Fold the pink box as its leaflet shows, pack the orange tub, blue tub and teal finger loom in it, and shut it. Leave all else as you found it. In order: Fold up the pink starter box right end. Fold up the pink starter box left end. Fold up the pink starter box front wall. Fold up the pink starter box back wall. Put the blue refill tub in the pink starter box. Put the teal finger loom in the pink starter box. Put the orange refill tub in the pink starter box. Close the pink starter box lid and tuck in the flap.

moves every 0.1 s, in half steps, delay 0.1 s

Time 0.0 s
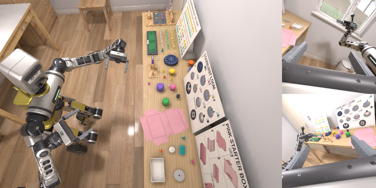C560 R423674316575507565562524425110e364733250 L450689402491508401404474507110e398728467

hold
R500496500 L500498500
R500490500e500490500 L500490500e500490500
R500480500e499480502 L500478500e500478500
R500468500e499468502 L500468500e500466500
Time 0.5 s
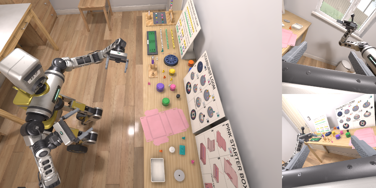C560 R423671316575507565562524425110e364731250 L450686402491508401404474507110e398726467

R500458500e500458500 L500460500e500460500
R500450500e502450496 L500450500e502454501
R500450500e505448496 L500448500e503452499
R500452500e504450497 L500452500e503454499
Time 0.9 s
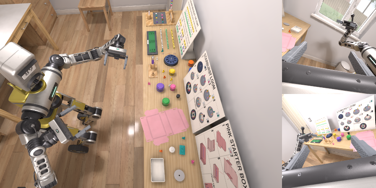C560 R423660316575507565562524425110e365721250 L450675402491508401404474507110e399716467

R500456500e501456498 L500456500e500458500
R500460500e500460500 L500460500e500460500
R500460500e500460500 L500460500e500460500
R500460500e499462502 L500462500e500460500
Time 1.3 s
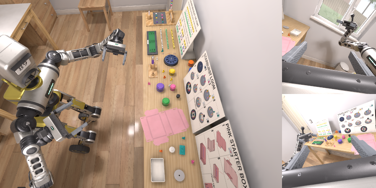C560 R423651316575507565562524425110e365712249 L450666402491508401404474507110e399708467

R500458500e499460502 L500460500e500458500
R500458500e500458500 L500458500e500458500
R500460500e500460500 L500458500e500458500
R500460500e500458500 L500458500e500458500
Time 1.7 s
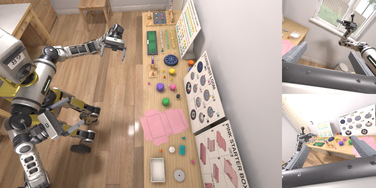C560 R423643316575507565562524425110e365703250 L450658402491508401404474507110e399699467

R500460500e499460502 L500460500e500460500
R500460500e499460502 L500460500e498460499
R500458500e500458500 L500458500e500458500
R500458500e500458500 L500458500e499458502
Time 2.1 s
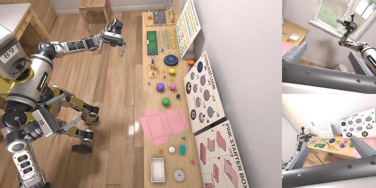C560 R423635316575507565562524425110e365694250 L450650402491508401404474507110e399690467

R500460500e500460500 L500460500e499460502
R500462500e500462500 L500462500e500462500
R500462500e500462500 L500462500e500462500
R500460500e500462500 L500462500e500462500
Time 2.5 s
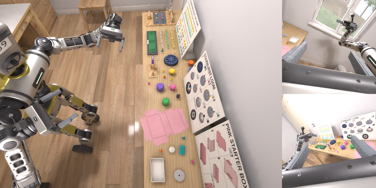C560 R423626316575507565562524425110e365686250 L450641402491508401404474507110e399681467

R500466500e498466504 L500466500e497464501
R500474500e495476506 L500476500e496470500
R500486500e495488504 L500486500e496482500
hold
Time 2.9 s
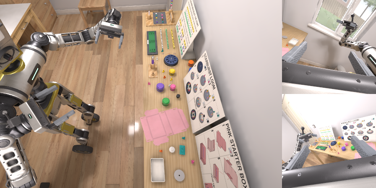C560 R423621316575507565562524426110e364680250 L449636402491508401404474507110e398675467

hold
hold
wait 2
B502500499
B509500496
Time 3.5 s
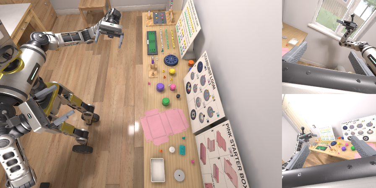C560 R423621316575507565562524425110e364680250 L450636402490508401404474507110e398675467

B520500491
B531500486
B541499482
B550499479
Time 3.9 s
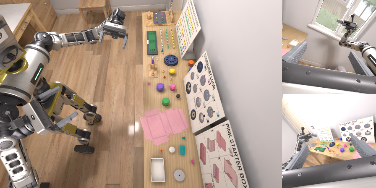C560 R431621313577507563560524424110e372680248 L460636397488508401404474510110e414675463

B557499475
B562499472
B566498471
B568498470
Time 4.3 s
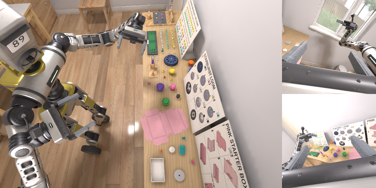C560 R451621303582507557554524419110e388680243 L487636385480508402405474517110e447675454

L501500498 B568498470
B565498471
B561498473
B556499475
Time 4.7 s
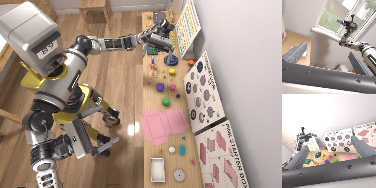C560 R474621289587507549547524415110e405680235 L516636368471508404407474526110e482675440

B549499478
B540499482
B530499487
B519500492
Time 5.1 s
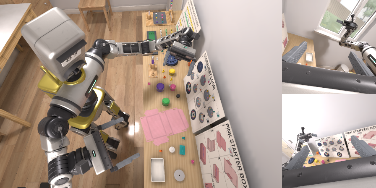C560 R488621279589507544541524412110e415680230 L536636355466508406409474531110e504675430

B508500496
L498498504
hold
hold
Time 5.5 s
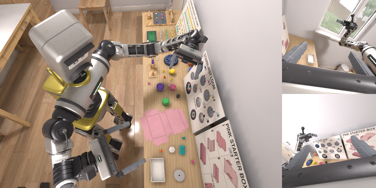C560 R490621277590507543541524412110e416680229 L538636353465508407409474532110e506675429

hold
L500500500
hold
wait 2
R515536510492490512500
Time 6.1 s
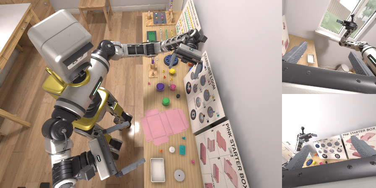C560 R490621277590507543541524412110e416680229 L539636353465508407409474532110e506675429

R529576522482478522500
R539606529477470528500
R543620531474468534500
R544624533473470536500e534498504
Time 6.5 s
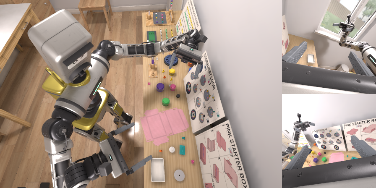C560 R497638282579527555551520416110e418680229 L539636352465508407409474532110e506675429

R544624533473478536500e546498508
R542622537474492534500e548502511
R540620541475506532500e550506517
R538618544474518529500e556514526
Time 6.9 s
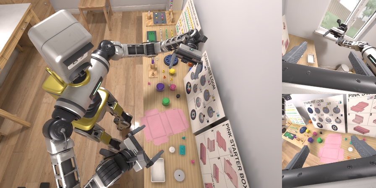C560 R506664289561556556557518420110e427681232 L539636352465508407409474532110e506675429

R535618545474528529500
R533618546475528528500
R529616544477524528500
R526618542477516531500
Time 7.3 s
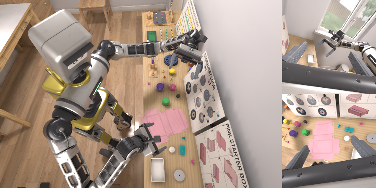C560 R514693300552580531537511408110e440686241 L539636352465508407409474532110e506675429

R523620543479510532500
R519620541479508532500
R518614539479506532500
R515592532485504526500
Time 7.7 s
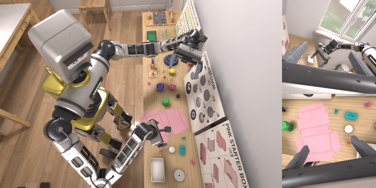C560 R518715308535592516530505405110e452690254 L539636352465508407409474532110e506675429

R511566523488504519500
R503534511
R501510503
hold
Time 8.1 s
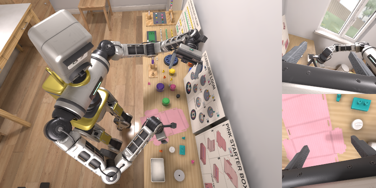C560 R520727312525597508527501404110e455692259 L539636353465508407409474532110e506675429

R500500500
R502504501
R504530502
R507556504
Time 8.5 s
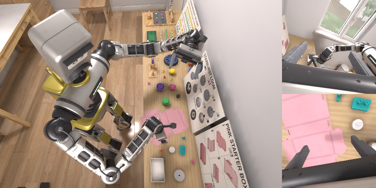C560 R520728312525596508527501404110e455692260 L539636353465508407409474532110e506675429

R507568504501502503500
R508564502
R504550502
R502534501
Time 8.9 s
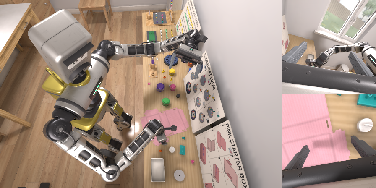C560 R521743313524597509526502404110e453696262 L539636352465508407409474532110e506675429

R500518500
hold
R500512500500500500500
hold
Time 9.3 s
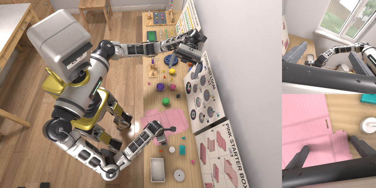C560 R521744313525597508526502404110e453696262 L538636353465508407409474532110e506675429

R500514500500500500482
R500516500498500499500
R500520500496500500500
R498522499
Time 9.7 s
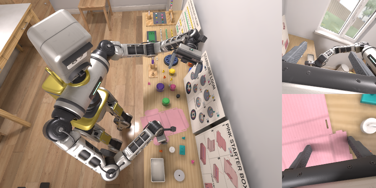C560 R522744313526596509526502404095e453696262 L538636353465508407409474532110e506675429

Re495510511
R498518499489500499500
R497514501479500496493
R497510501473500495500
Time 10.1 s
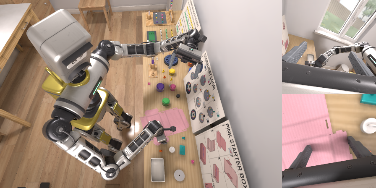C560 R522743313527596504526497404094e453696264 L538636352465508407409474532110e506675429

R496508503470500493490e523490516
R497508505468500493500e530482515
R495508509468500493490e536476518
R495508511470500493500e536476523
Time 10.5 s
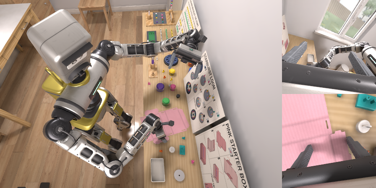C560 R522741314532594487525478406086e459692266 L538636352465508407409474532110e506675429

R494510512471500494491e534476526
R493510514473500495500e533476528
R493514514477500497490e529478531
R493516514480500499500e523486530
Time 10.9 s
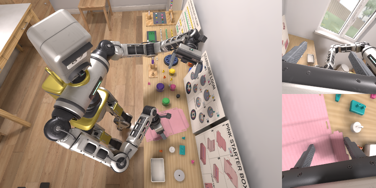C560 R521739316537587467523457413070e467686272 L538636352465508407409474532110e506675429

R493514514483500498487e519490530
R491516518e512494524
R492514516497500501485e508492515
R492518521511498505500e507490504
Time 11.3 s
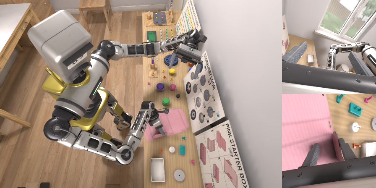C560 R520740319539583459522449417039e470684277 L539636352465508407409474532110e506675429

R495518515521500506489e504488484
R494520512535500511500e490496463
R495518509545500514500
R497520505553500516500
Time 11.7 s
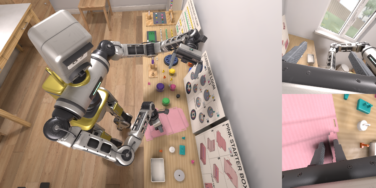C560 R519742322534590474524465410025e468682270 L539636353465508407409474532110e506675429

R495518504554500514500
R497516501546500512500
R497514501533500510497
R498514499517500506497
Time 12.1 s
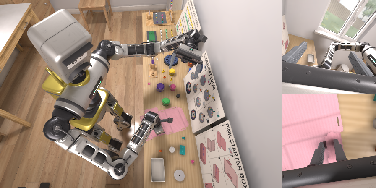C560 R519743322525596509526502404025e462684260 L538636353465508407409474532110e506675429

R498516499
hold
hold
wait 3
R497514496499500502503
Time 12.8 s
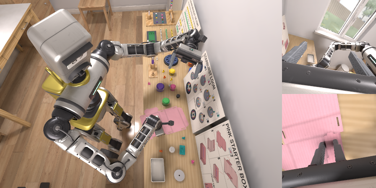C560 R519743322525596511526504404023e462684260 L538636353465508407409474532110e506675429

R499498488492500498500
R503478477484500496500
R508464471
R509460469496500500515
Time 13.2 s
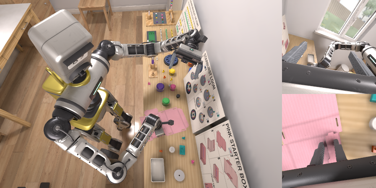C560 R520739318526596504527497404026e463682258 L539636353465508407409474532110e506675429

R503454486
R495448515500500500528
R481464560
R469488592502500501527
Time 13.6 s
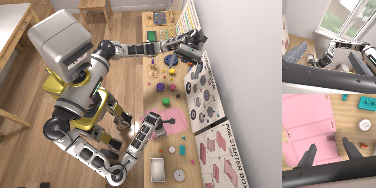C560 R518729324526596504527497404083e465679259 L539636352465508407409474532110e506675429

R463502607
R466502602502500501512
R473502580
R480500557
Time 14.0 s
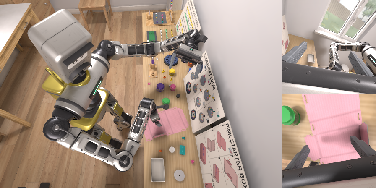C560 R512730342526597505527498404108e470682273 L539636353465508407409474532110e506675429

R489502530
hold
hold
hold
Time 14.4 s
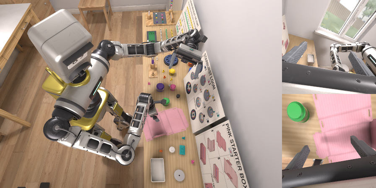C560 R510730346526597505527498404108e471682276 L539636352465508407409474532110e506675429

R500524504
R499550506
R497560505
R498554504
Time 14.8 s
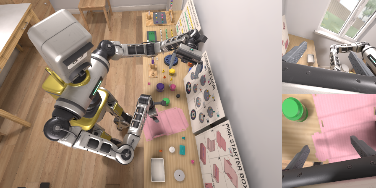C560 R510740347525597505527498404108e469685277 L539636352465508407409474532110e506675429

R499542502
R499530502500500500484
R500520500503500499500
R500520496504502502500
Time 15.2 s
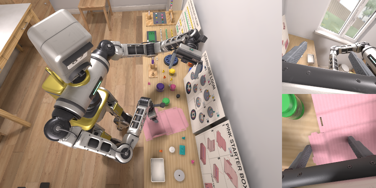C560 R510744348526596506527499404095e468687278 L538636353465508407409474532110e506675429

R501522494
hold
R501518494509502505506
R501514494517502506490
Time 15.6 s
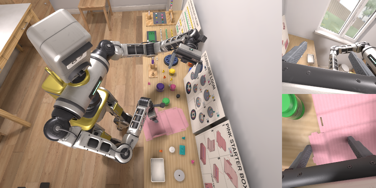C560 R510743348525596508527501404093e467687277 L538636353465508407409474532110e506675429

R502510492527502509500
R501508489531502509500
R502508487531502509500
R503508486530502511491
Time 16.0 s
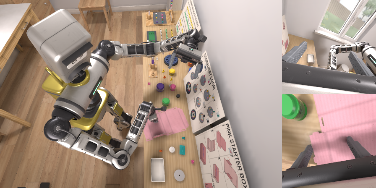C560 R510741347520594528527522406086e464689270 L538636353465508407409474532110e506675429

R503510486530502511500
R502510483529502510491
R503512481525502508500
R504514479521502508490
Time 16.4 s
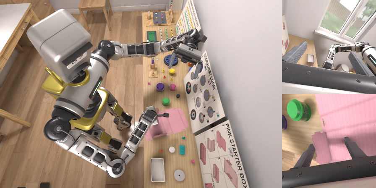C560 R510739346516588545525541412076e459691263 L538636353465508407409474532110e506675429

R504516479518502509500
R504518479516500508485
R504518475
R505516478500502500485
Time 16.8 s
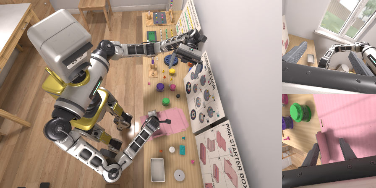C560 R511739343512582556524552418052e455692260 L539636353465508407409474532110e506675429

R505520473487502498500
R503518481479500496489
R502520483465500493500
R502518487454500490500
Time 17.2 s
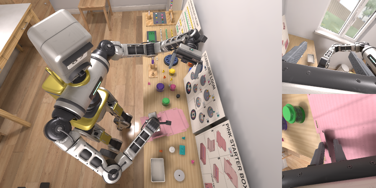C560 R512742339515589544525540412025e457690260 L539636352465508407409474532110e506675429

R501520489446502488500
R502518492445502485500
R501516494454502488500
R501514494466500492500
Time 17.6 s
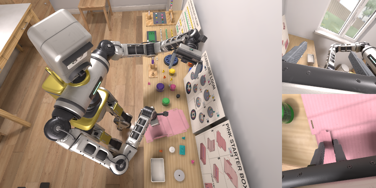C560 R512743339526596508526501404026e465687269 L538636353465508407409474532110e506675429

R501514494479500496497
hold
R501516494
R501516494
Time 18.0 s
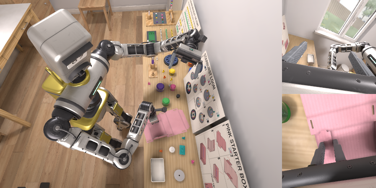C560 R512743339527596503527495404023e467686272 L538636353465508407409474532110e506675429

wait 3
R500514496500502500503
R498496504507502504500
R494478517515500505500
R492464529512500504500
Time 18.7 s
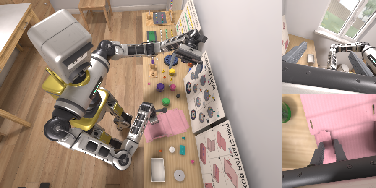C560 R511740341524597509526503404026e466686271 L539636352465508407409474532110e506675429

R491462531504498500513
R494454521500490500500
R495448502500478500513
R492462489501456498500
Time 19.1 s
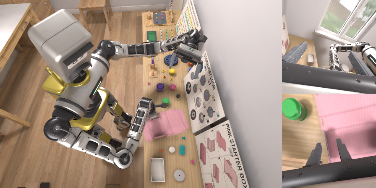C560 R510731344523596512534503406052e469682271 L539636353465508407409474532110e506675429

R488488480499438497512
R486500479499432497500
R486502479501430498512
R486500479502430496500
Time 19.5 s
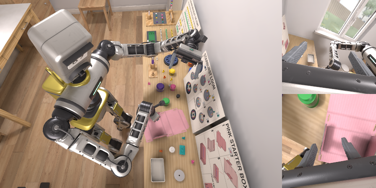C560 R507730340517596522573502432076e467678262 L539636353465508407409474532110e506675429

R484500478502430496512
R484502478499430497500
R484502478499430497513
R485500477501430498500
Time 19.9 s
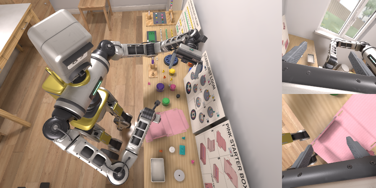C560 R503730335505596529599500483101e466674256 L539636353465508407409474532110e506675429

R483500476501430498508
R486500479499438497500
R489502483499450497500
R492502489501470498500
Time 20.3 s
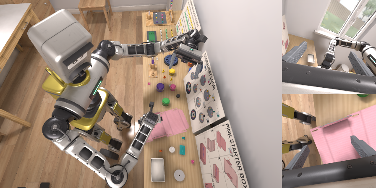C560 R501730331494596529597498525109e465672254 L539636353465508407409474532110e506675429

hold
hold
hold
hold
R502524496
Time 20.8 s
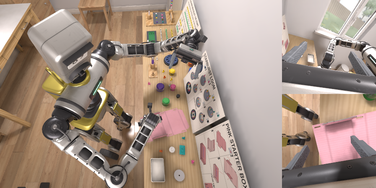C560 R500730330494595529596498526109e465672254 L539636353465508407409474532110e506675429

R503550490
R501560489
R503554490
R501542494
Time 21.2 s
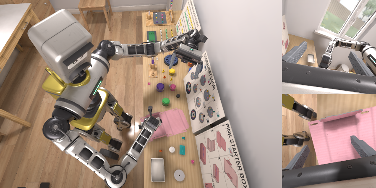C560 R501741328494595529596498526109e463676254 L539636352465508407409474532110e506675429

R501530498500500500483
R502522501499500502500
R498520499497500505500
R498520499
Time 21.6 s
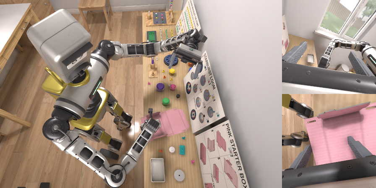C560 R501744328494595529596498526094e463678255 L538635352465508407409474532110e506675429

hold
R498518499495502513500
R501512498494502521495
R501510498492500529500
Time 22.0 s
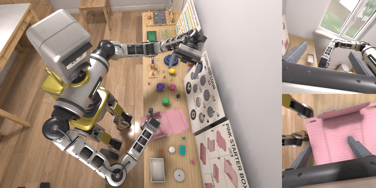C560 R502743329488595528596504526093e464677257 L538636353465508407409474532110e506675429

R503508499490500533492
R503508499490500533500
R504508500490502533489
R506508501490502533500
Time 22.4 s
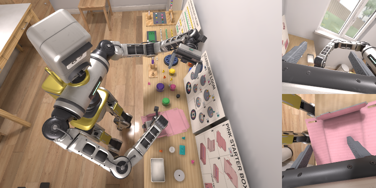C560 R502741329471593523594523526087e470676265 L538636352465508407409474532110e506675429

R509508500490502533489
R511510501492502529500
R511514501493502523484
R508518502495502509500
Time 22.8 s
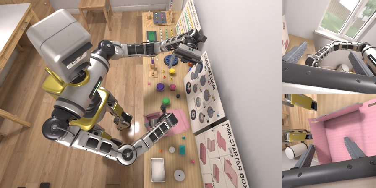C560 R504739329451585518586545524063e475675277 L538636353465508407409474532110e506675429

R505518503499500497493
R505522503503500490500
R508524502502502487490
R510524503502502487500
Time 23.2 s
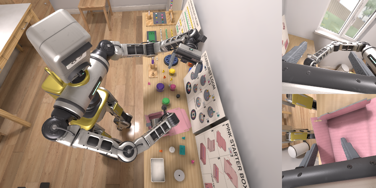C560 R505740329455588518588540524050e475675277 L538636352465508407409474532110e506675429

R508518502
R508518502
R508518502502500496500
hold
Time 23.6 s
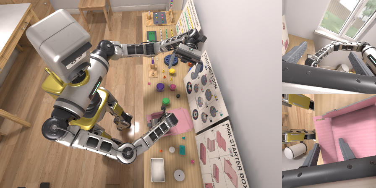C560 R505741329457588519589539524050e474675276 L538635352465508407409474532110e506675429

hold
R510518503502500496492
R513520502501500494500
hold
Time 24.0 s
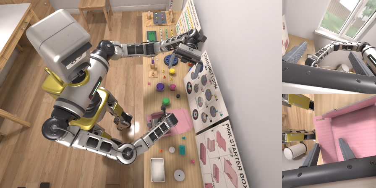C560 R505741330457589519589538525049e474675275 L538635352465508407409474532110e506675429

R513520502
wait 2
R511520501500502496504
R513514502500502496506
R515500501
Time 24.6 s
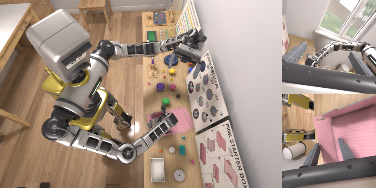C560 R505741330457588519589538525048e474675276 L538636352465508407409474532110e506675429

R513488500504502488519
R505480498506502474500
R487480495508500466524
R478474495511500461500
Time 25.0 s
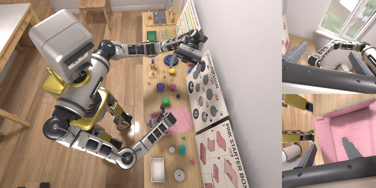C560 R505737329471593522594524525092e472673266 L539636353465508407409474532110e506675429

R478474495510500463517
R482478495509500469500
R487484498506500479500
R494492499503500490500
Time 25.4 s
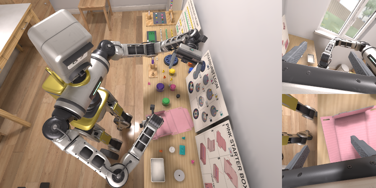C560 R501732328493596528597499526109e465672253 L539636352465508407409474532110e506675429

hold
hold
L490536515518500491477
L480572530536498482460
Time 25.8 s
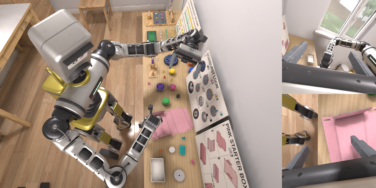C560 R501732328494596529597498526109e465672253 L538638353465513407408475531096e506674431

L473598540546494476461
L468612540546490476468
L463616528534478481500
L460612518518466487484e402492605
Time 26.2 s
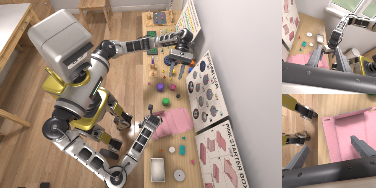C560 R501732328494596529597499526109e465672253 L531661361478545413403482515038e495674446

L460600509507462490500e395446613
L462588503499464493500e406402600
L463584501499466493488e428366575
L461592502502468492500
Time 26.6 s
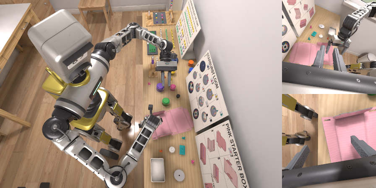C560 R501732328494596529597499526109e465672253 L523681362505548412401488488009e475656466

L462590503504470493500
L474570502503480495500e500456500
L485546503505488496500e498500499
L487538503505492496500e499512502
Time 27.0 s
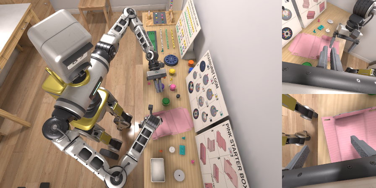C560 R501732328494596529597499526109e465672253 L516697362521550416404494472009e473643468

L486536502505494496503e502512501
L484538501505494496503
L484538501505494496490
L482540500505494496500
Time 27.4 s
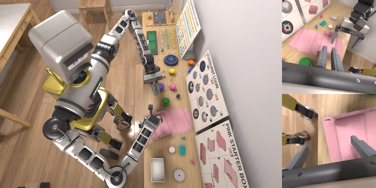C560 R501732328494596529597499526109e465672253 L513705363526552419405498468000e473647468

L484540501505492496500e483548503
L491526500504494497500
hold
L502500501
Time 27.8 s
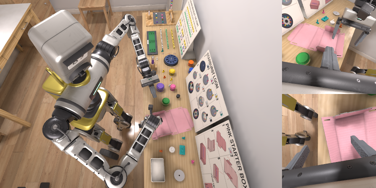C560 R501732328494596529597499526109e465672253 L511710362529553420406500465000e470654469

hold
hold
R513504505501502503494
R529508510499502506490
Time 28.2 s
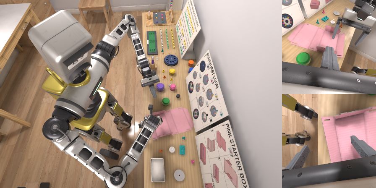C560 R503733329493595529597500525099e465672254 L511710363529553421406500465000e470654469

R534518513498502508500
R532528512498500508500
R521536506
R510538503499500502500
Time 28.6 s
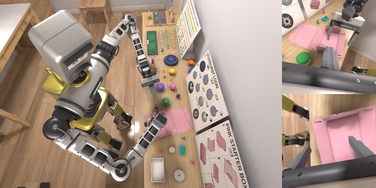C560 R508738331488595528597505525099e469674261 L511710363529553421406500465000e470654469

R503534499
R500528500500500500491
R502522501499500502500
R504516502499500506490
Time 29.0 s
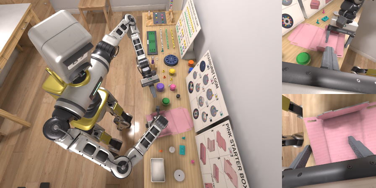C560 R509743331488595528597505525091e469676263 L511709363530553421406500465000e470653469

R504516500496500512500
R504514500495500515492
R506512501495500518500
R506512501494502520490
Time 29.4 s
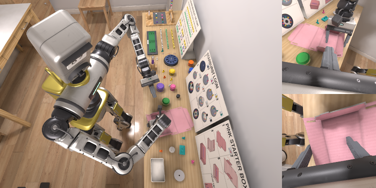C560 R510741331478594525595516525082e471676267 L511710363530553421406500465000e470654469

R508512502494502521500 L503502499
R511514501494500521489
R513514502494500520500
R511512501493500519494
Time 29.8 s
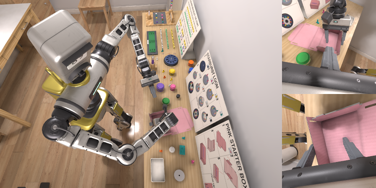C560 R512741332464591522592531524064e475674277 L511710363530553421406500465000e470654469

R511514501493502519500
R509512500495502518497
R509514500495502515500
R509516500496500512495
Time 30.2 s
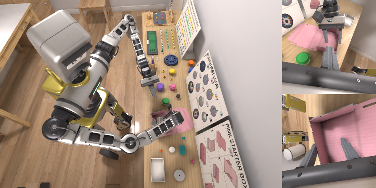C560 R513740332454587519588542523060e478673288 L510709363530553421406500465000e470654469

R506518501
R507520499
hold
R507520499499502502505
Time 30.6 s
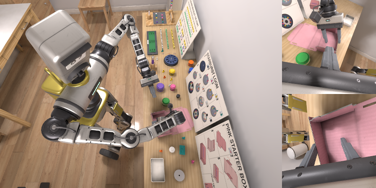C560 R513740332453586519588542523060e478673291 L510709363530553421406500465000e470654469

hold
hold
hold
hold
R504510500502500492514
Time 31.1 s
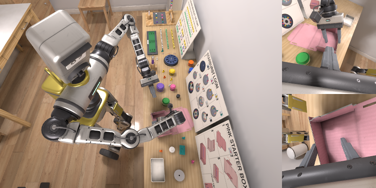C560 R513740332454587519588542523060e478673290 L510709363530553421406500465000e470654469

R501500498503500481492
R504504500499500502500
R498500499499500502506
R505504498500500500500
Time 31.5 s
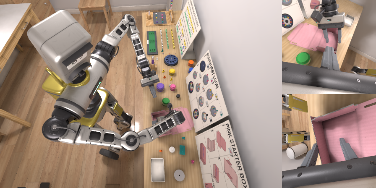C560 R513739332454587519588542523067e478673288 L511710363530553421406500465000e470654469

hold
hold
R502504501502502487496
R500504500504502475485
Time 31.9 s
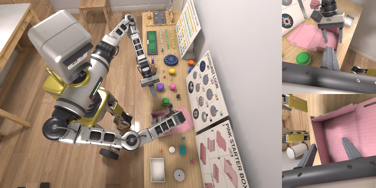C560 R513739332458589520590537523055e478673286 L511710363529553421406500465000e470654469

R489506495507502468500
R483510494508502462481
R476508494511500456500
R482508495511500456465
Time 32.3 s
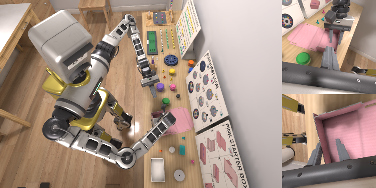C560 R509741331486596526597508524021e471674266 L511710363529553420406500465000e470654469

R487504498509500473500
hold
hold
R500498500
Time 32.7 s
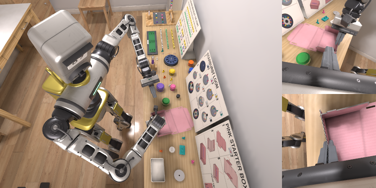C560 R508741331493596528597500524001e468675260 L511710363529553421406500465000e470654469

R487474495
R471448492 L501502498
R466440492 L499512488504504502500
R468446493 L494522477507508504500
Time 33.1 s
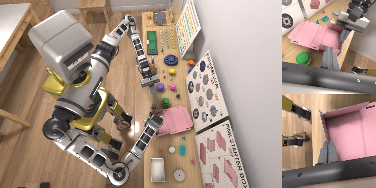C560 R502731329494596529597499524001e466671255 L511711361528555421406500467000e470657468

R468448488504496502500 L492528467509512505500
R458450467512488506500 L494544463507518508500e507586470
R450454448524480510500 L494554463503524508500
R452466444529478510500 L485546477493520505500
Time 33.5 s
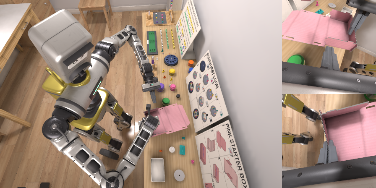C560 R493720321486591539594500534001e459668244 L509721353513558420402496480000e472674462

R459476452527480509500 L479530498487512503500
R476488472515486505500 L485516508491504500500
L495506504
R500500500
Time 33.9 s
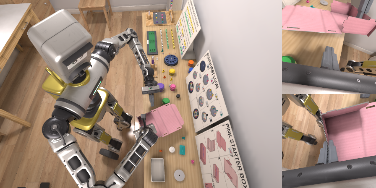C560 R489718316480587546591499541001e452668238 L507724354511554416402494483000e471674463

hold
R500500500 L502500496
L510508471
L521518446
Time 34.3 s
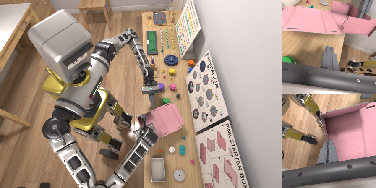C560 R489718317480587546591499541001e452668238 L508725350511554416402494484000e471677461

L527518429
L528510427
L520480447
L510452471
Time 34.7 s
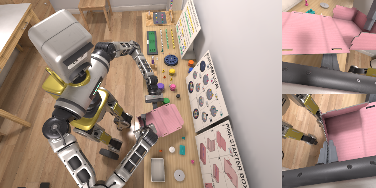C560 R490718316480587546591499541001e452668238 L513724337511554417402494484000e475691449

L502444483
L495448484
L486460484
L480474486
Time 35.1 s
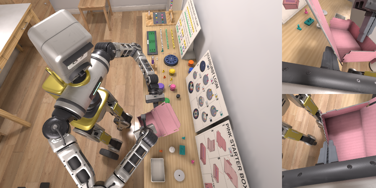C560 R489718316481586547591498541001e451668237 L512716335511554417402495483000e478692447

L478486486
L479494489
L486496493
hold
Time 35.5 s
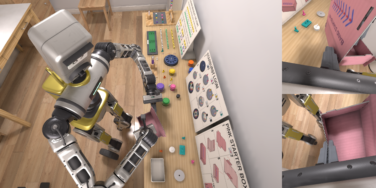C560 R489718316480586546591499541001e451668237 L509714333512554417402495483000e477693446

hold
L501490521
L506480550
L498470584499500502500
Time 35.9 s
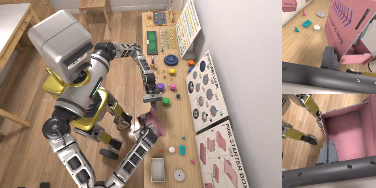C560 R489718316480587546591499541001e452668238 L510711340511554416402494483000e477688451

L492470599497494501514
L523496588493474501511
R504502502497500501500 L567532570487456500508
R529518510488500496500 L593552561484446501500
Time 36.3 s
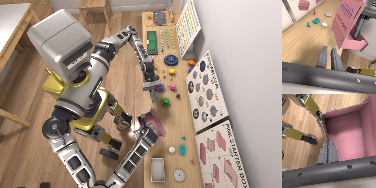C560 R490719317480587544591500541001e452668238 L518713358530548418408492462022e470669465

R554538521479502492500 L597556561486442502512
R564552528474502489500 L594548575493438505500
R562558527474502489500 L586538596502438510511
R543566517482502491500 L567518615513440518500e432554479
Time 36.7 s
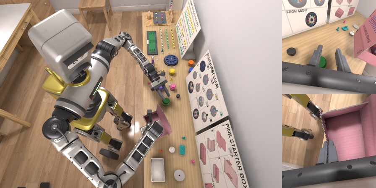C560 R503730322487595528592501540001e464669250 L536721375559548435432486428045e455684462

R521572506 L549500624522446523508e461520493
R506560501 L542484625526452524500e492490507
R500538500499500497517 L544478621526458524505
R500518500 L550476618522464523500
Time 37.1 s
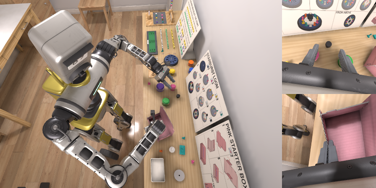C560 R504741323489596527592500540018e465674254 L545718400565568466461492408058e452683463

R500506500500500500500 L555474611520468519503
L564472602515472514500
L566472594512476511500
L556478576510482507500
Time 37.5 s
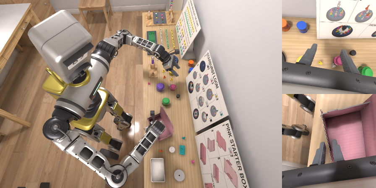C560 R504741323488596527592500540018e465674254 L557713419563576484478497402061e461676465

L538486553506486505500e529470506
L519492528
hold
hold
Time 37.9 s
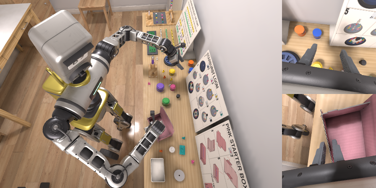C560 R504741323489596527592500540018e465675254 L562710426562578490484499401061e464672466

hold
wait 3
L501502498
hold
hold
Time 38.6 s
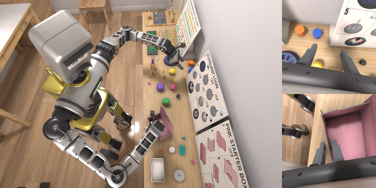C560 R504741323489596527592500540018e465674254 L562711426562578490484500401061e465672466

hold
R500468500 L515520488503512499500
R502434496500502500510 L530538477504524500500
R506416480502516501500 L538536499506528510500
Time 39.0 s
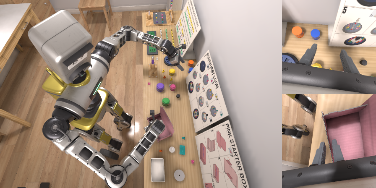C560 R505734323489596527592500539029e465671253 L565715424561578486476501403061e468671465

R508414462503534504512 L539522529508528520500
R513416444504550506500 L537508550510526525500
R515426436504558506510 L533506555509522527500
R511444438505562507500 L529512549508516524500
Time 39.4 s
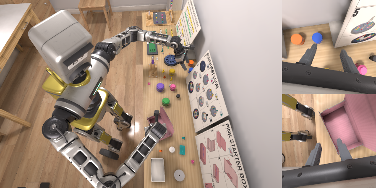C560 R507715310497595532600503501051e459664243 L574718434541589481457501410061e479671460

R506460445505562507509 L527520536506510519500
R499480453505562507500 L528530519503504511500
R496494460505564507507 L532538503
R499506463508564506500 L534540495
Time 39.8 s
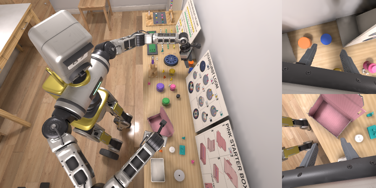C560 R507711301507593535592508461067e450662234 L579724437534592481454499411061e488675452

R511512465506564505504 L530532495
R535520471505564507500 L517518497
R560526475504564506500 L507508499
R581534478502564505500 L502502501
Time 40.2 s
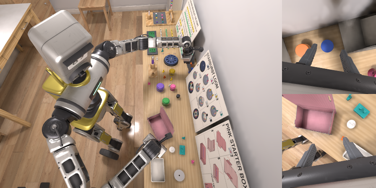C560 R514715295519593533564514424071e447664233 L583728437534592482454499411061e492677447

R593538480502564505503e544510533
R599540481503564504500
R601536482499562502500
R602532485490560502500
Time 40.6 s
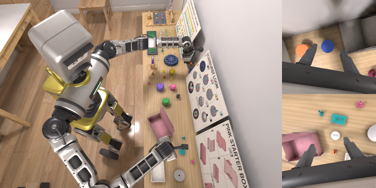C560 R537724290529593520517516403074e457666242 L583728436535592482454500411061e492677447

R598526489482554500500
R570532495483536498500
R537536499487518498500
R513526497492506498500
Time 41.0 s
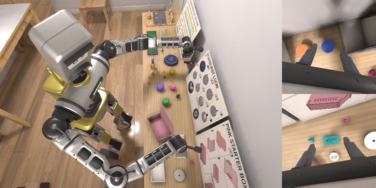C560 R550730289532595504494506400074e468668255 L583729437535592482454500411061e492677447

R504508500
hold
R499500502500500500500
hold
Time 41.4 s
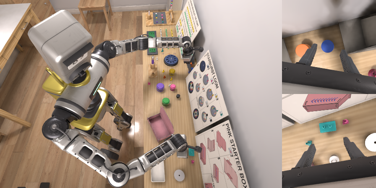C560 R550731289533595503494505400074e469668256 L583728437535592482454500411061e492677447

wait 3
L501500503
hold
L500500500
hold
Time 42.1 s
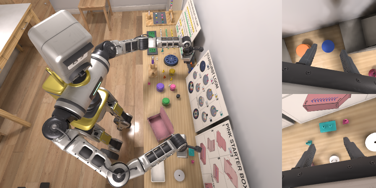C560 R550731289533595503494505400074e469668256 L583728437535592482454500411061e492677447

R514500498500502500496 L503510499
R542500497500504500500 L505528498
R561506500500506500497 L508540497
R565516500500506500500 L510542498
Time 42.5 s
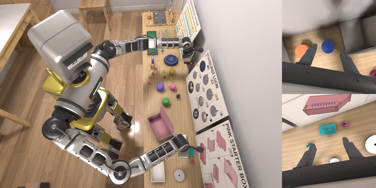C560 R558732289532595502491505401066e473668264 L584733436534592482454499411061e493678445

R548530498500504500500 L510536498
R521544497 L507530499
R505548498 L503520499502500501470
R503538499 L500508500
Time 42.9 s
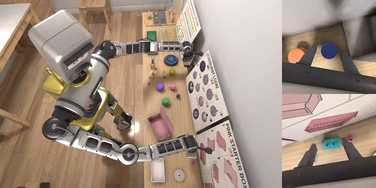C560 R564740288532595501489505401066e477670277 L586740436534592482454500411060e495680441

R501524503
R499510502 L500500500
hold
L500500500500500500492
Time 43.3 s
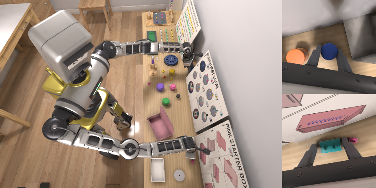C560 R564743289532595501489505401066e477671280 L586740436534592482454500411039e496680441

R501502498500500500479
hold
hold
hold
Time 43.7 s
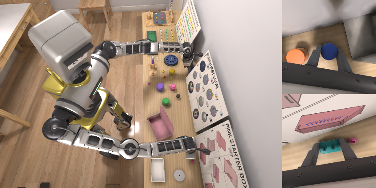C560 R564743289532595501489505401053e477671280 L586740436534592482454500411039e495680441

hold
R500500500500500500490
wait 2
R497468501 L498472499
R491434500 L491442500
R471412499501490503500 L470426507
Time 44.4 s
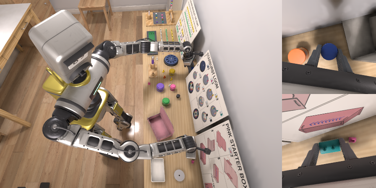C560 R563736289533595501489505401053e476668273 L585734436534592482454500411039e494678444

R447410502501480507500 L447432511498500499500e447480565
R423412506503480511500 L426442509498498499500e428472575
R406418508503484515500 L411452497500496500500
R398422511504492518500 L409470463499492502500
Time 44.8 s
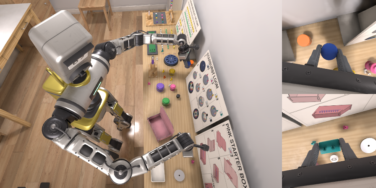C560 R549718290526596506502506400053e470662254 L571721438536592483456501410039e480671460

R394430518504496518500 L416486428499488502500
R396458537503492513500 L425498405497486501500
R401490557502484505500 L433502398496484498500
R419528575501476498500 L442504394497482496500e497532492
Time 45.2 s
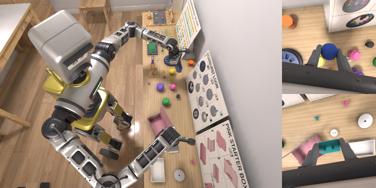C560 R527709297519598509508508401053e463659244 L554720419538592486465500406039e473663466

R438558585501470489500 L447504392496480494500e506562476
R450574589501466485500 L452504392497480492500
R456572586501466485500 L453504398497480492500
R466558570502474487500 L464502417498484495500
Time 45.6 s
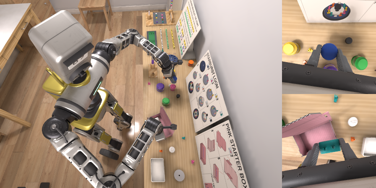C560 R514724317526596515534506406053e462667247 L543721394545589491481500402039e475678459

R476542551502482492500 L475502440497490496500
R486522527500490496500 L485502468
R494508508501496498500
R500500500 L501500498500500500500
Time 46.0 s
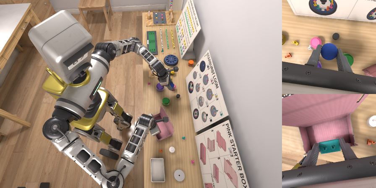C560 R512728321528595517540505408053e462671249 L540721389546588492484500401039e477685453

hold
hold
R505522507
R511544514
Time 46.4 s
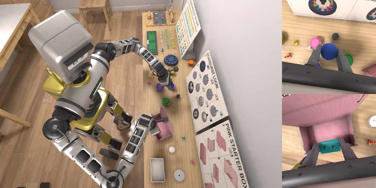C560 R512731322527595517539505408053e462672249 L540721389546588492484500401039e478685453

R507556513
R503556504
R500546500
R500532500498502499514
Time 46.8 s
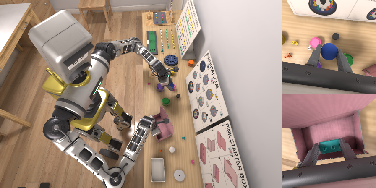C560 R513741323527595517539505408053e462678253 L540721389546588492484500401039e478685453

R500518500498502499506
R500506500500500500500
hold
hold
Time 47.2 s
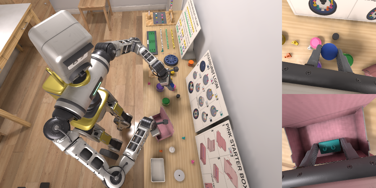C560 R513743323528595517539505408059e461679253 L540721389546588492484500401039e477685453

hold
R501468498e506478492
R500434496
R504418479499496497500
R508420457498488495503 L493500496
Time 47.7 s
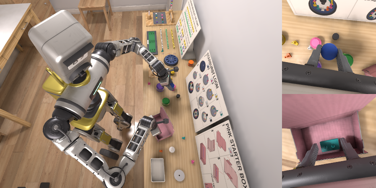C560 R513732322528594517540504409059e462672250 L540721389546588492484500401039e477685453

R518424430498480490500 L470496476499510502500
R523434411500470491500 L442494450498520504500
R533444405502458492500 L418496427496528507500
R545452406504448493503 L408500412495530509500
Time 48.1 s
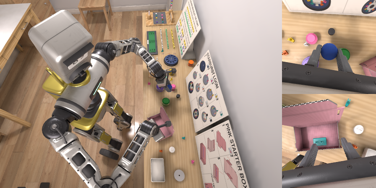C560 R517719307531593521555501417062e454663238 L532720382544589487475498403039e477687452

R552458407505440494500 L407508405494532512500
R554462408505436494500 L411512401492528516500
R555462409505436494500 L432514391495514515500
R551464414506438496503 L458512384499494511500e547548381
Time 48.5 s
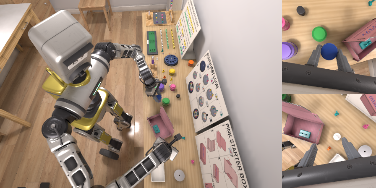C560 R528710287522590537585501448065e453658235 L513722361531592475456491411039e481698437

R540470431506448496500 L499510383504470505500e574518363
R527480451505464496500 L531508386507450499500e586488353
R515490474501480498500 L547506389511440497500e582464349
L548502397512440495500e567448355
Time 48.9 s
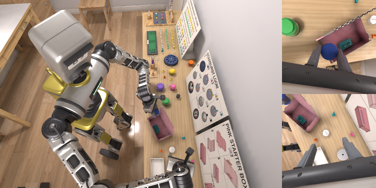C560 R536704274510588546598500479068e459656240 L516724333535593491486495401039e497697406

R501500498498500499500 L541500415507450495500e547446382
L529500439505464496500e529454416
L515502467501480498500e513472457
hold
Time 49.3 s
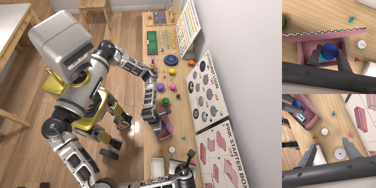C560 R536704273510588546598500479068e459656240 L522724320539592505513500401039e504688387

hold
L499500502500500500500
hold
L502504501
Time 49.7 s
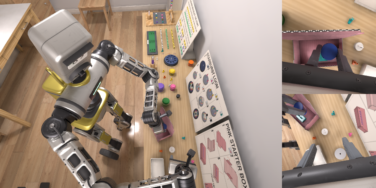C560 R536704273510588546598500479068e459656240 L522724320539592505514500401039e504688387

L508522502502500496500e505496507
L512542504501500494500e509492509
L510554503e507492508
L504556502e504496506
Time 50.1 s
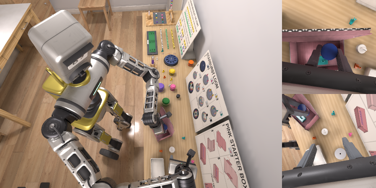C560 R537704273510588546598500479068e459656240 L524732320541591506514500401039e506687389

L500546500e504496502
L500530500500500500514e503496499
L500514500500500500506e503496499
hold
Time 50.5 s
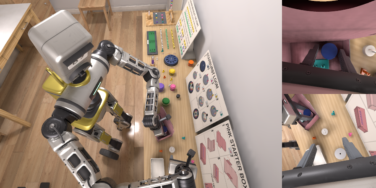C560 R536704273510588546598500479068e459656240 L524739320542591506514500401051e506686389

hold
hold
hold
L500466500e516474499
L496432503500502500500e533444501
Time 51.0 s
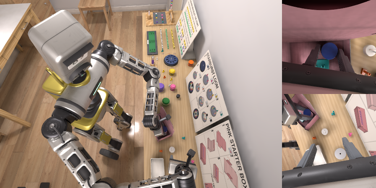C560 R537704273510588546598500479068e459656240 L524734320542591506514500401045e507684389

L479426523500508500500e540430523
L456444552500516500503e529450549
L433464574501524503500e520468571
L421480588500528504504e514470579
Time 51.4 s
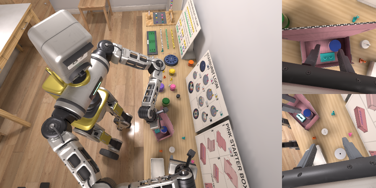C560 R536704273510588546598500479068e459656240 L515724329542591501503500400048e514673398

L421488597501528503500e506474589
L434490603501524503503
L476492609502510501500
L522494615503492499500
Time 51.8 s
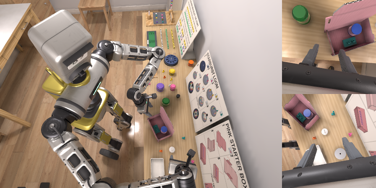C560 R536704273510588546598500479068e459656240 L504721354541591495489500401053e513668418

L561496610502480496500
L580498604501474494505
L589498599501470494500e453460593
L589496599501470494500e452458581
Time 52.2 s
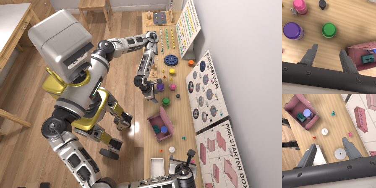C560 R536704273510588546598500479068e459656240 L521721376544590504509500400058e503661443

L586496600500472496500
L582496603500472496500
L579496605502474496500
L573498607501476498500
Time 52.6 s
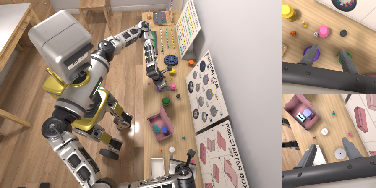C560 R536704273510588546598500479068e459656240 L536720395545589512526500403058e492654456

L571498608501476498500
L571496608501476498500
L572496606500478500500
L574498605500480500500
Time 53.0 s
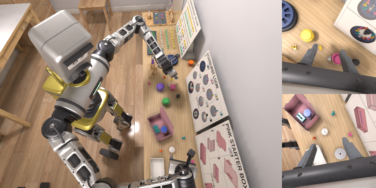C560 R536704273510588546598500479068e459656240 L551720418542589520542500409058e485651462

L578498603500482500500
L583500596500486500500e513494493
L586502591499488502500
L585504584499492502500
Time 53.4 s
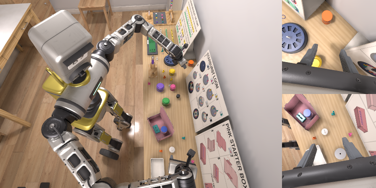C560 R536704273510588546598500479068e459656240 L571720442538589524553500415058e487650460

L575518569500494500500
L561532551
L549540536
L539536524
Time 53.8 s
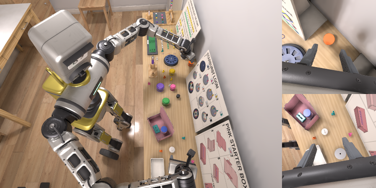C560 R536704273510588546598500479068e459656240 L583726453538589525555500416058e494654454

L521522511
L506510501
hold
hold
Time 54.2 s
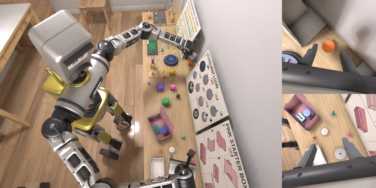C560 R536704273510588546598500479068e459656240 L585728454538589525555500416058e497656452

hold
L500500500
L502510501
L506528505
L510540507
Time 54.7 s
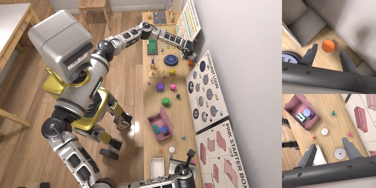C560 R536704273510588546598500479068e459656240 L585730454538589525554500416058e498657450

L512542508
L511538505
L507530504
L503520504
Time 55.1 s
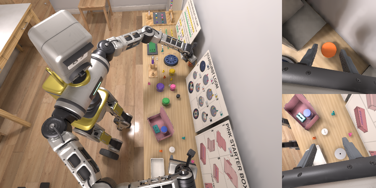C560 R537704273510588546598500479068e459656240 L588738456538589525554500416058e500662446

hold
hold
hold
L500500500500500500473
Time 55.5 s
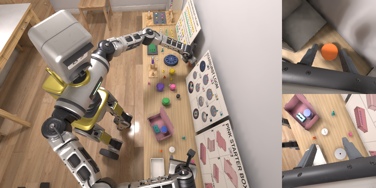C560 R536704273510588546598500479068e459656240 L588740456538589525554500416058e501662446

hold
hold
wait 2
L501500498500500500492
hold
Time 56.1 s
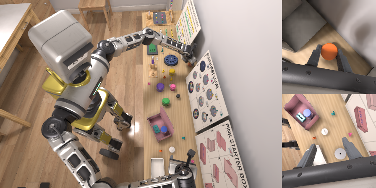C560 R536704273510588546598500479068e459656240 L588740456538589525554500416039e501662445

L500500500
hold
L498484499
L496456495
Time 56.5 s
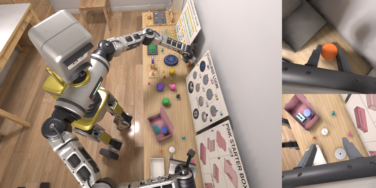C560 R537704273510588546598500479068e459656240 L588738455538589525554500416039e500662446

L482432486
L460426473
L439434457
L424448441499502502500
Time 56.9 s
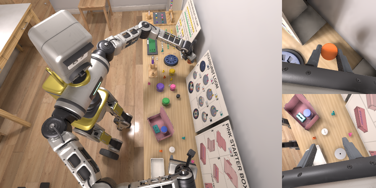C560 R536704273510588546598500479068e459656240 L580725450539589525554500416039e493654456

L416466430499506502500
L411484423499508502500
L410494416500510500500
L414498409500514500500
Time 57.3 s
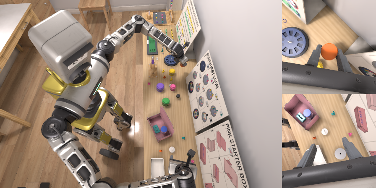C560 R536704273510588546598500479068e459656240 L560719432541589522548500412039e484650463

L421500404499516502500
L428502398499518502500e513500493
L431504393500520500500
R500500500 L434502392500520500500
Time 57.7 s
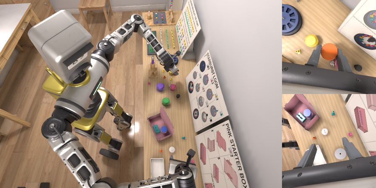C560 R537704273510588546598500479068e459656240 L546719413543589517538500407039e485651462

L433504394500520500500
L435502395500520500500
L431502397500518500500
L427502400500518500500e557526437
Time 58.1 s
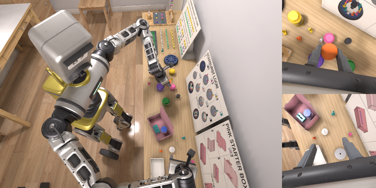C560 R536704273510588546598500479068e459656240 L532720390545588511524500403039e495656454

L424504403500516500500e560528427
L421504404499514502500
L420504405501514503500
L420502405501512503500
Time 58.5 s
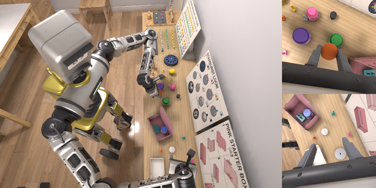C560 R536704273510588545598500479068e459656240 L513720367546589506512500401039e507663436

L434504401e549526372
L459508391499498502500e549490352
L497512391499486502500e537466357
L536514399499474502500e517480387
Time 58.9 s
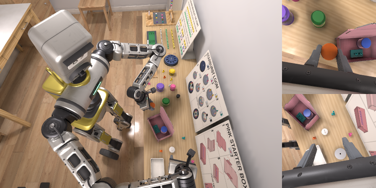C560 R536704273510588546598500479068e459656240 L507722348545589507515500401039e517664406

L552512416499470502500e502500420
L547510439497476501500e496506442
L531506462498484499500
L514502485
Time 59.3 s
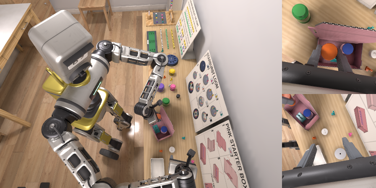C560 R536704273510588546598500479068e459656240 L516724334543589515533500405039e517664393

hold
hold
hold
L507524504
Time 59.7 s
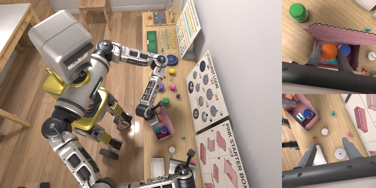C560 R536704273510588546598500479068e459656240 L517724333543589515533500406039e517664393

L513546505
L512556504
L504556502
L500546500
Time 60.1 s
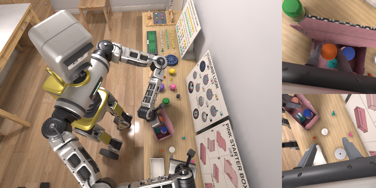C560 R536704273510588546598500479068e459656240 L519735334543589515533500406039e515669393

L500532500500500500514
L500516500500500500506
hold
hold
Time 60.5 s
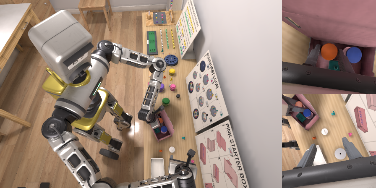C560 R536704273510588546598500479068e459656240 L518740334543589515533500406045e514671393

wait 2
L500466500
L498432499500502500503
L486410493499514502500
R498502504502498501508 L471406485500530504505e516442504
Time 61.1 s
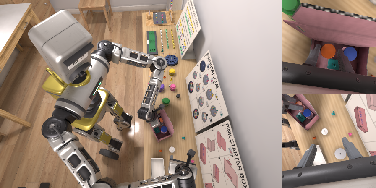C560 R536704273510588546598500479068e459656240 L517728334543589513529500404048e516665394

R493514523509486500500 L455404477500548504500e513442500
R485526546515474501509 L448406474499558506505e510446503
R480534562520468501500 L461410480499564506500e509444518
R477536567523464503510 L485416490500564504505
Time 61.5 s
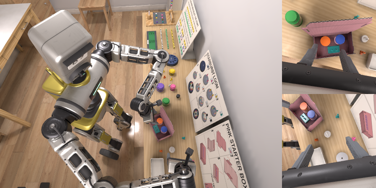C560 R534707280503585553600501492085e461661243 L509710329542591498496500400058e519653395

R477538567523464503500 L522424505501564503500
R477536567523464503509 L553434516499564502503
R475538566523464503500 L558454518499566502500
R476536564523464503506 L551478510498566499500
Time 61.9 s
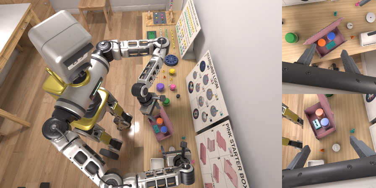C560 R529716296483573567598502522104e466668253 L516694331533592477445499417066e518645413

R480530553520468501500 L537502499499566497500
R484524539515476501500 L524518492499564497500
R491514522509488500500 L516522490499558497500
L511522492499546497503
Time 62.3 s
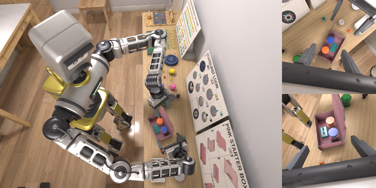C560 R525721304471565570592500539110e471671262 L522695330522591465416499446066e516647422

R500500500500500500500 L505514494499526497500
L501504498500510500500
L500500500500502500500
hold
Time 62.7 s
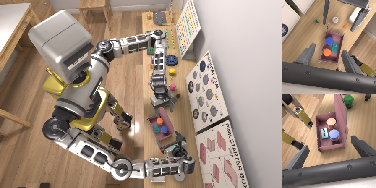C560 R525722305470564571592499539110e471671262 L523697330516591461408500461069e515648423

L500500500
hold
hold
R497530510 L496532498e500508500
R492558521 L493564496e500522496
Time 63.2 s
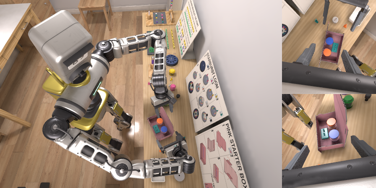C560 R525724305471564571592499539110e471672263 L522700329517591461408500460069e515649423

R486566531 L488580494
R486558536 L482576491499502502500
R485548537 L461558484496502507500
R485536533500500500470 L444540478494500512500
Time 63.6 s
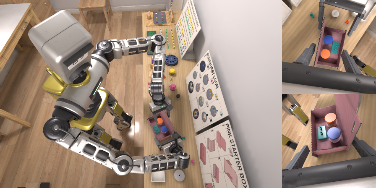C560 R521737314470564571592500539110e470678268 L516716327513590459408496461069e515657421

R491520518 L442540477494500517500
L452550480494500517500
R501506503 L469558486499500506500
L485552495504500493500
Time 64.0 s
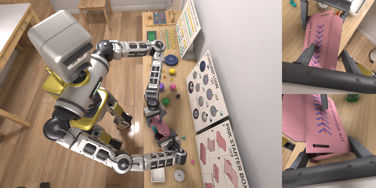C560 R521738315470564571592500539094e470680268 L507726323507590457408489461069e514664417

L502534501503500490500
L514516507503500495500
L521504508504498493500
L519500507506498488500e505488491
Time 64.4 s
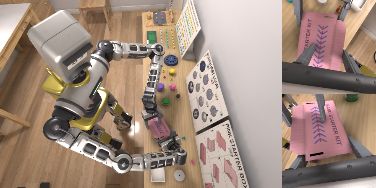C560 R521738315471564571593500538094e470680268 L508729323511590459408494462070e514666416

R496506500498498499500 L520496506507498481500
R494506499 L523494507508498479500
L531496509505498485497
L537500512
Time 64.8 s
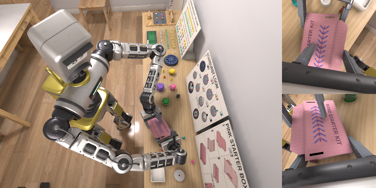C560 R522738315472564571593500537093e469679268 L509728324520591462407505462071e515665414

L537500510502496496479
L536498509502496496500
hold
hold
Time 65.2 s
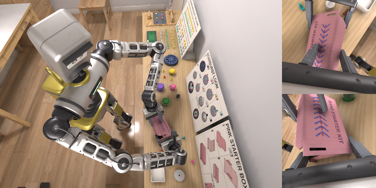C560 R522738315472564571593500537093e470679268 L514726326523590464408508462053e515663416

hold
hold
hold
R498506504 L503506499
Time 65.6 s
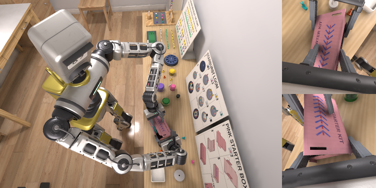C560 R521738315471564571593500538093e469679268 L514727326523590464408508461051e515663415

R500506504 L504506500498500504497
L501508498499500502500
L497512496501500498497
L492514494501500498500
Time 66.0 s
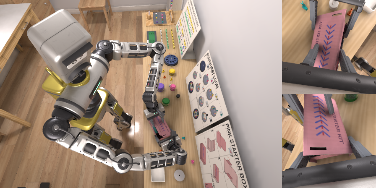C560 R521738315471564571593500538093e470679269 L514728326525590465409510461050e515664415

L489516495500500500492
L488514494500500500500
L486512493
L484514492498502508500
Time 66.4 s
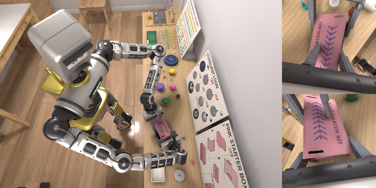C560 R521738315470564571592500539093e470679269 L513729326528590466409514460047e515666413

L482514491495502515500
L478514491489504526506
L472516488486504536500
L474518489484504541500
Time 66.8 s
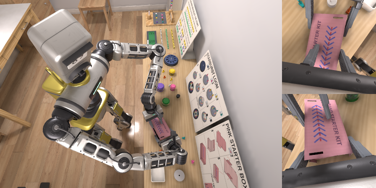C560 R521738315470564570592500540093e470679269 L512730325516591461408499460051e514666415

R503506504500502500517 L478518491484502541490
L484518492488502532494
R503504504 L495514497
hold
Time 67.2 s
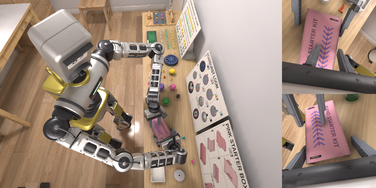C560 R521739316471565570592500539110e470679270 L510731324503589455409484461044e513667419

hold
hold
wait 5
R507482481 L496486503500500504503
R513462462 L497454505500500504518e506470510
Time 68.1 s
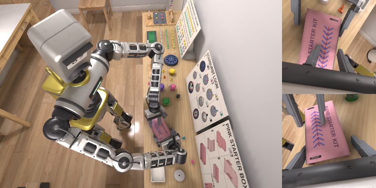C560 R521739315471564571592500539110e470679269 L509731324503589455409483461045e513667419

R515444449 L502418514
R514440446 L499406524499500502508
R512450454 L499420524
R509466469 L500444518
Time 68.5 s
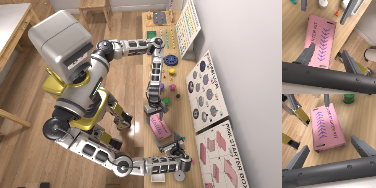C560 R525726304471565571592499539110e471673264 L509713328502589455410482461070e514657425

R505482482 L500472509
hold
L500500500
hold
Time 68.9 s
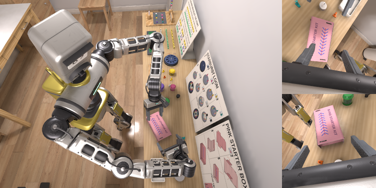C560 R526724301471564571592500539110e472671264 L509710329501589455410481461070e513655426

hold
hold
R499502502
hold
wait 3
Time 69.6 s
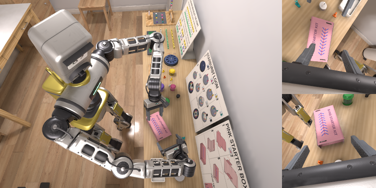C560 R526724302471564571592500539110e472671264 L509710329501589455410481461070e513655426

hold
hold
hold
hold
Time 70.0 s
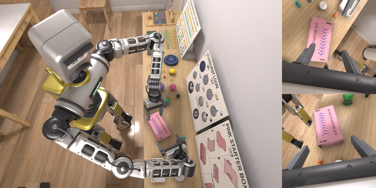C560 R526724302471564571592500539110e472671264 L509710329501589455410481461070e513655426

hold
hold
hold
hold
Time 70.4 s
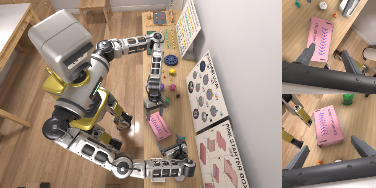C560 R526724301471564571592500539110e472671264 L509710329501589455410481461070e513655426

done
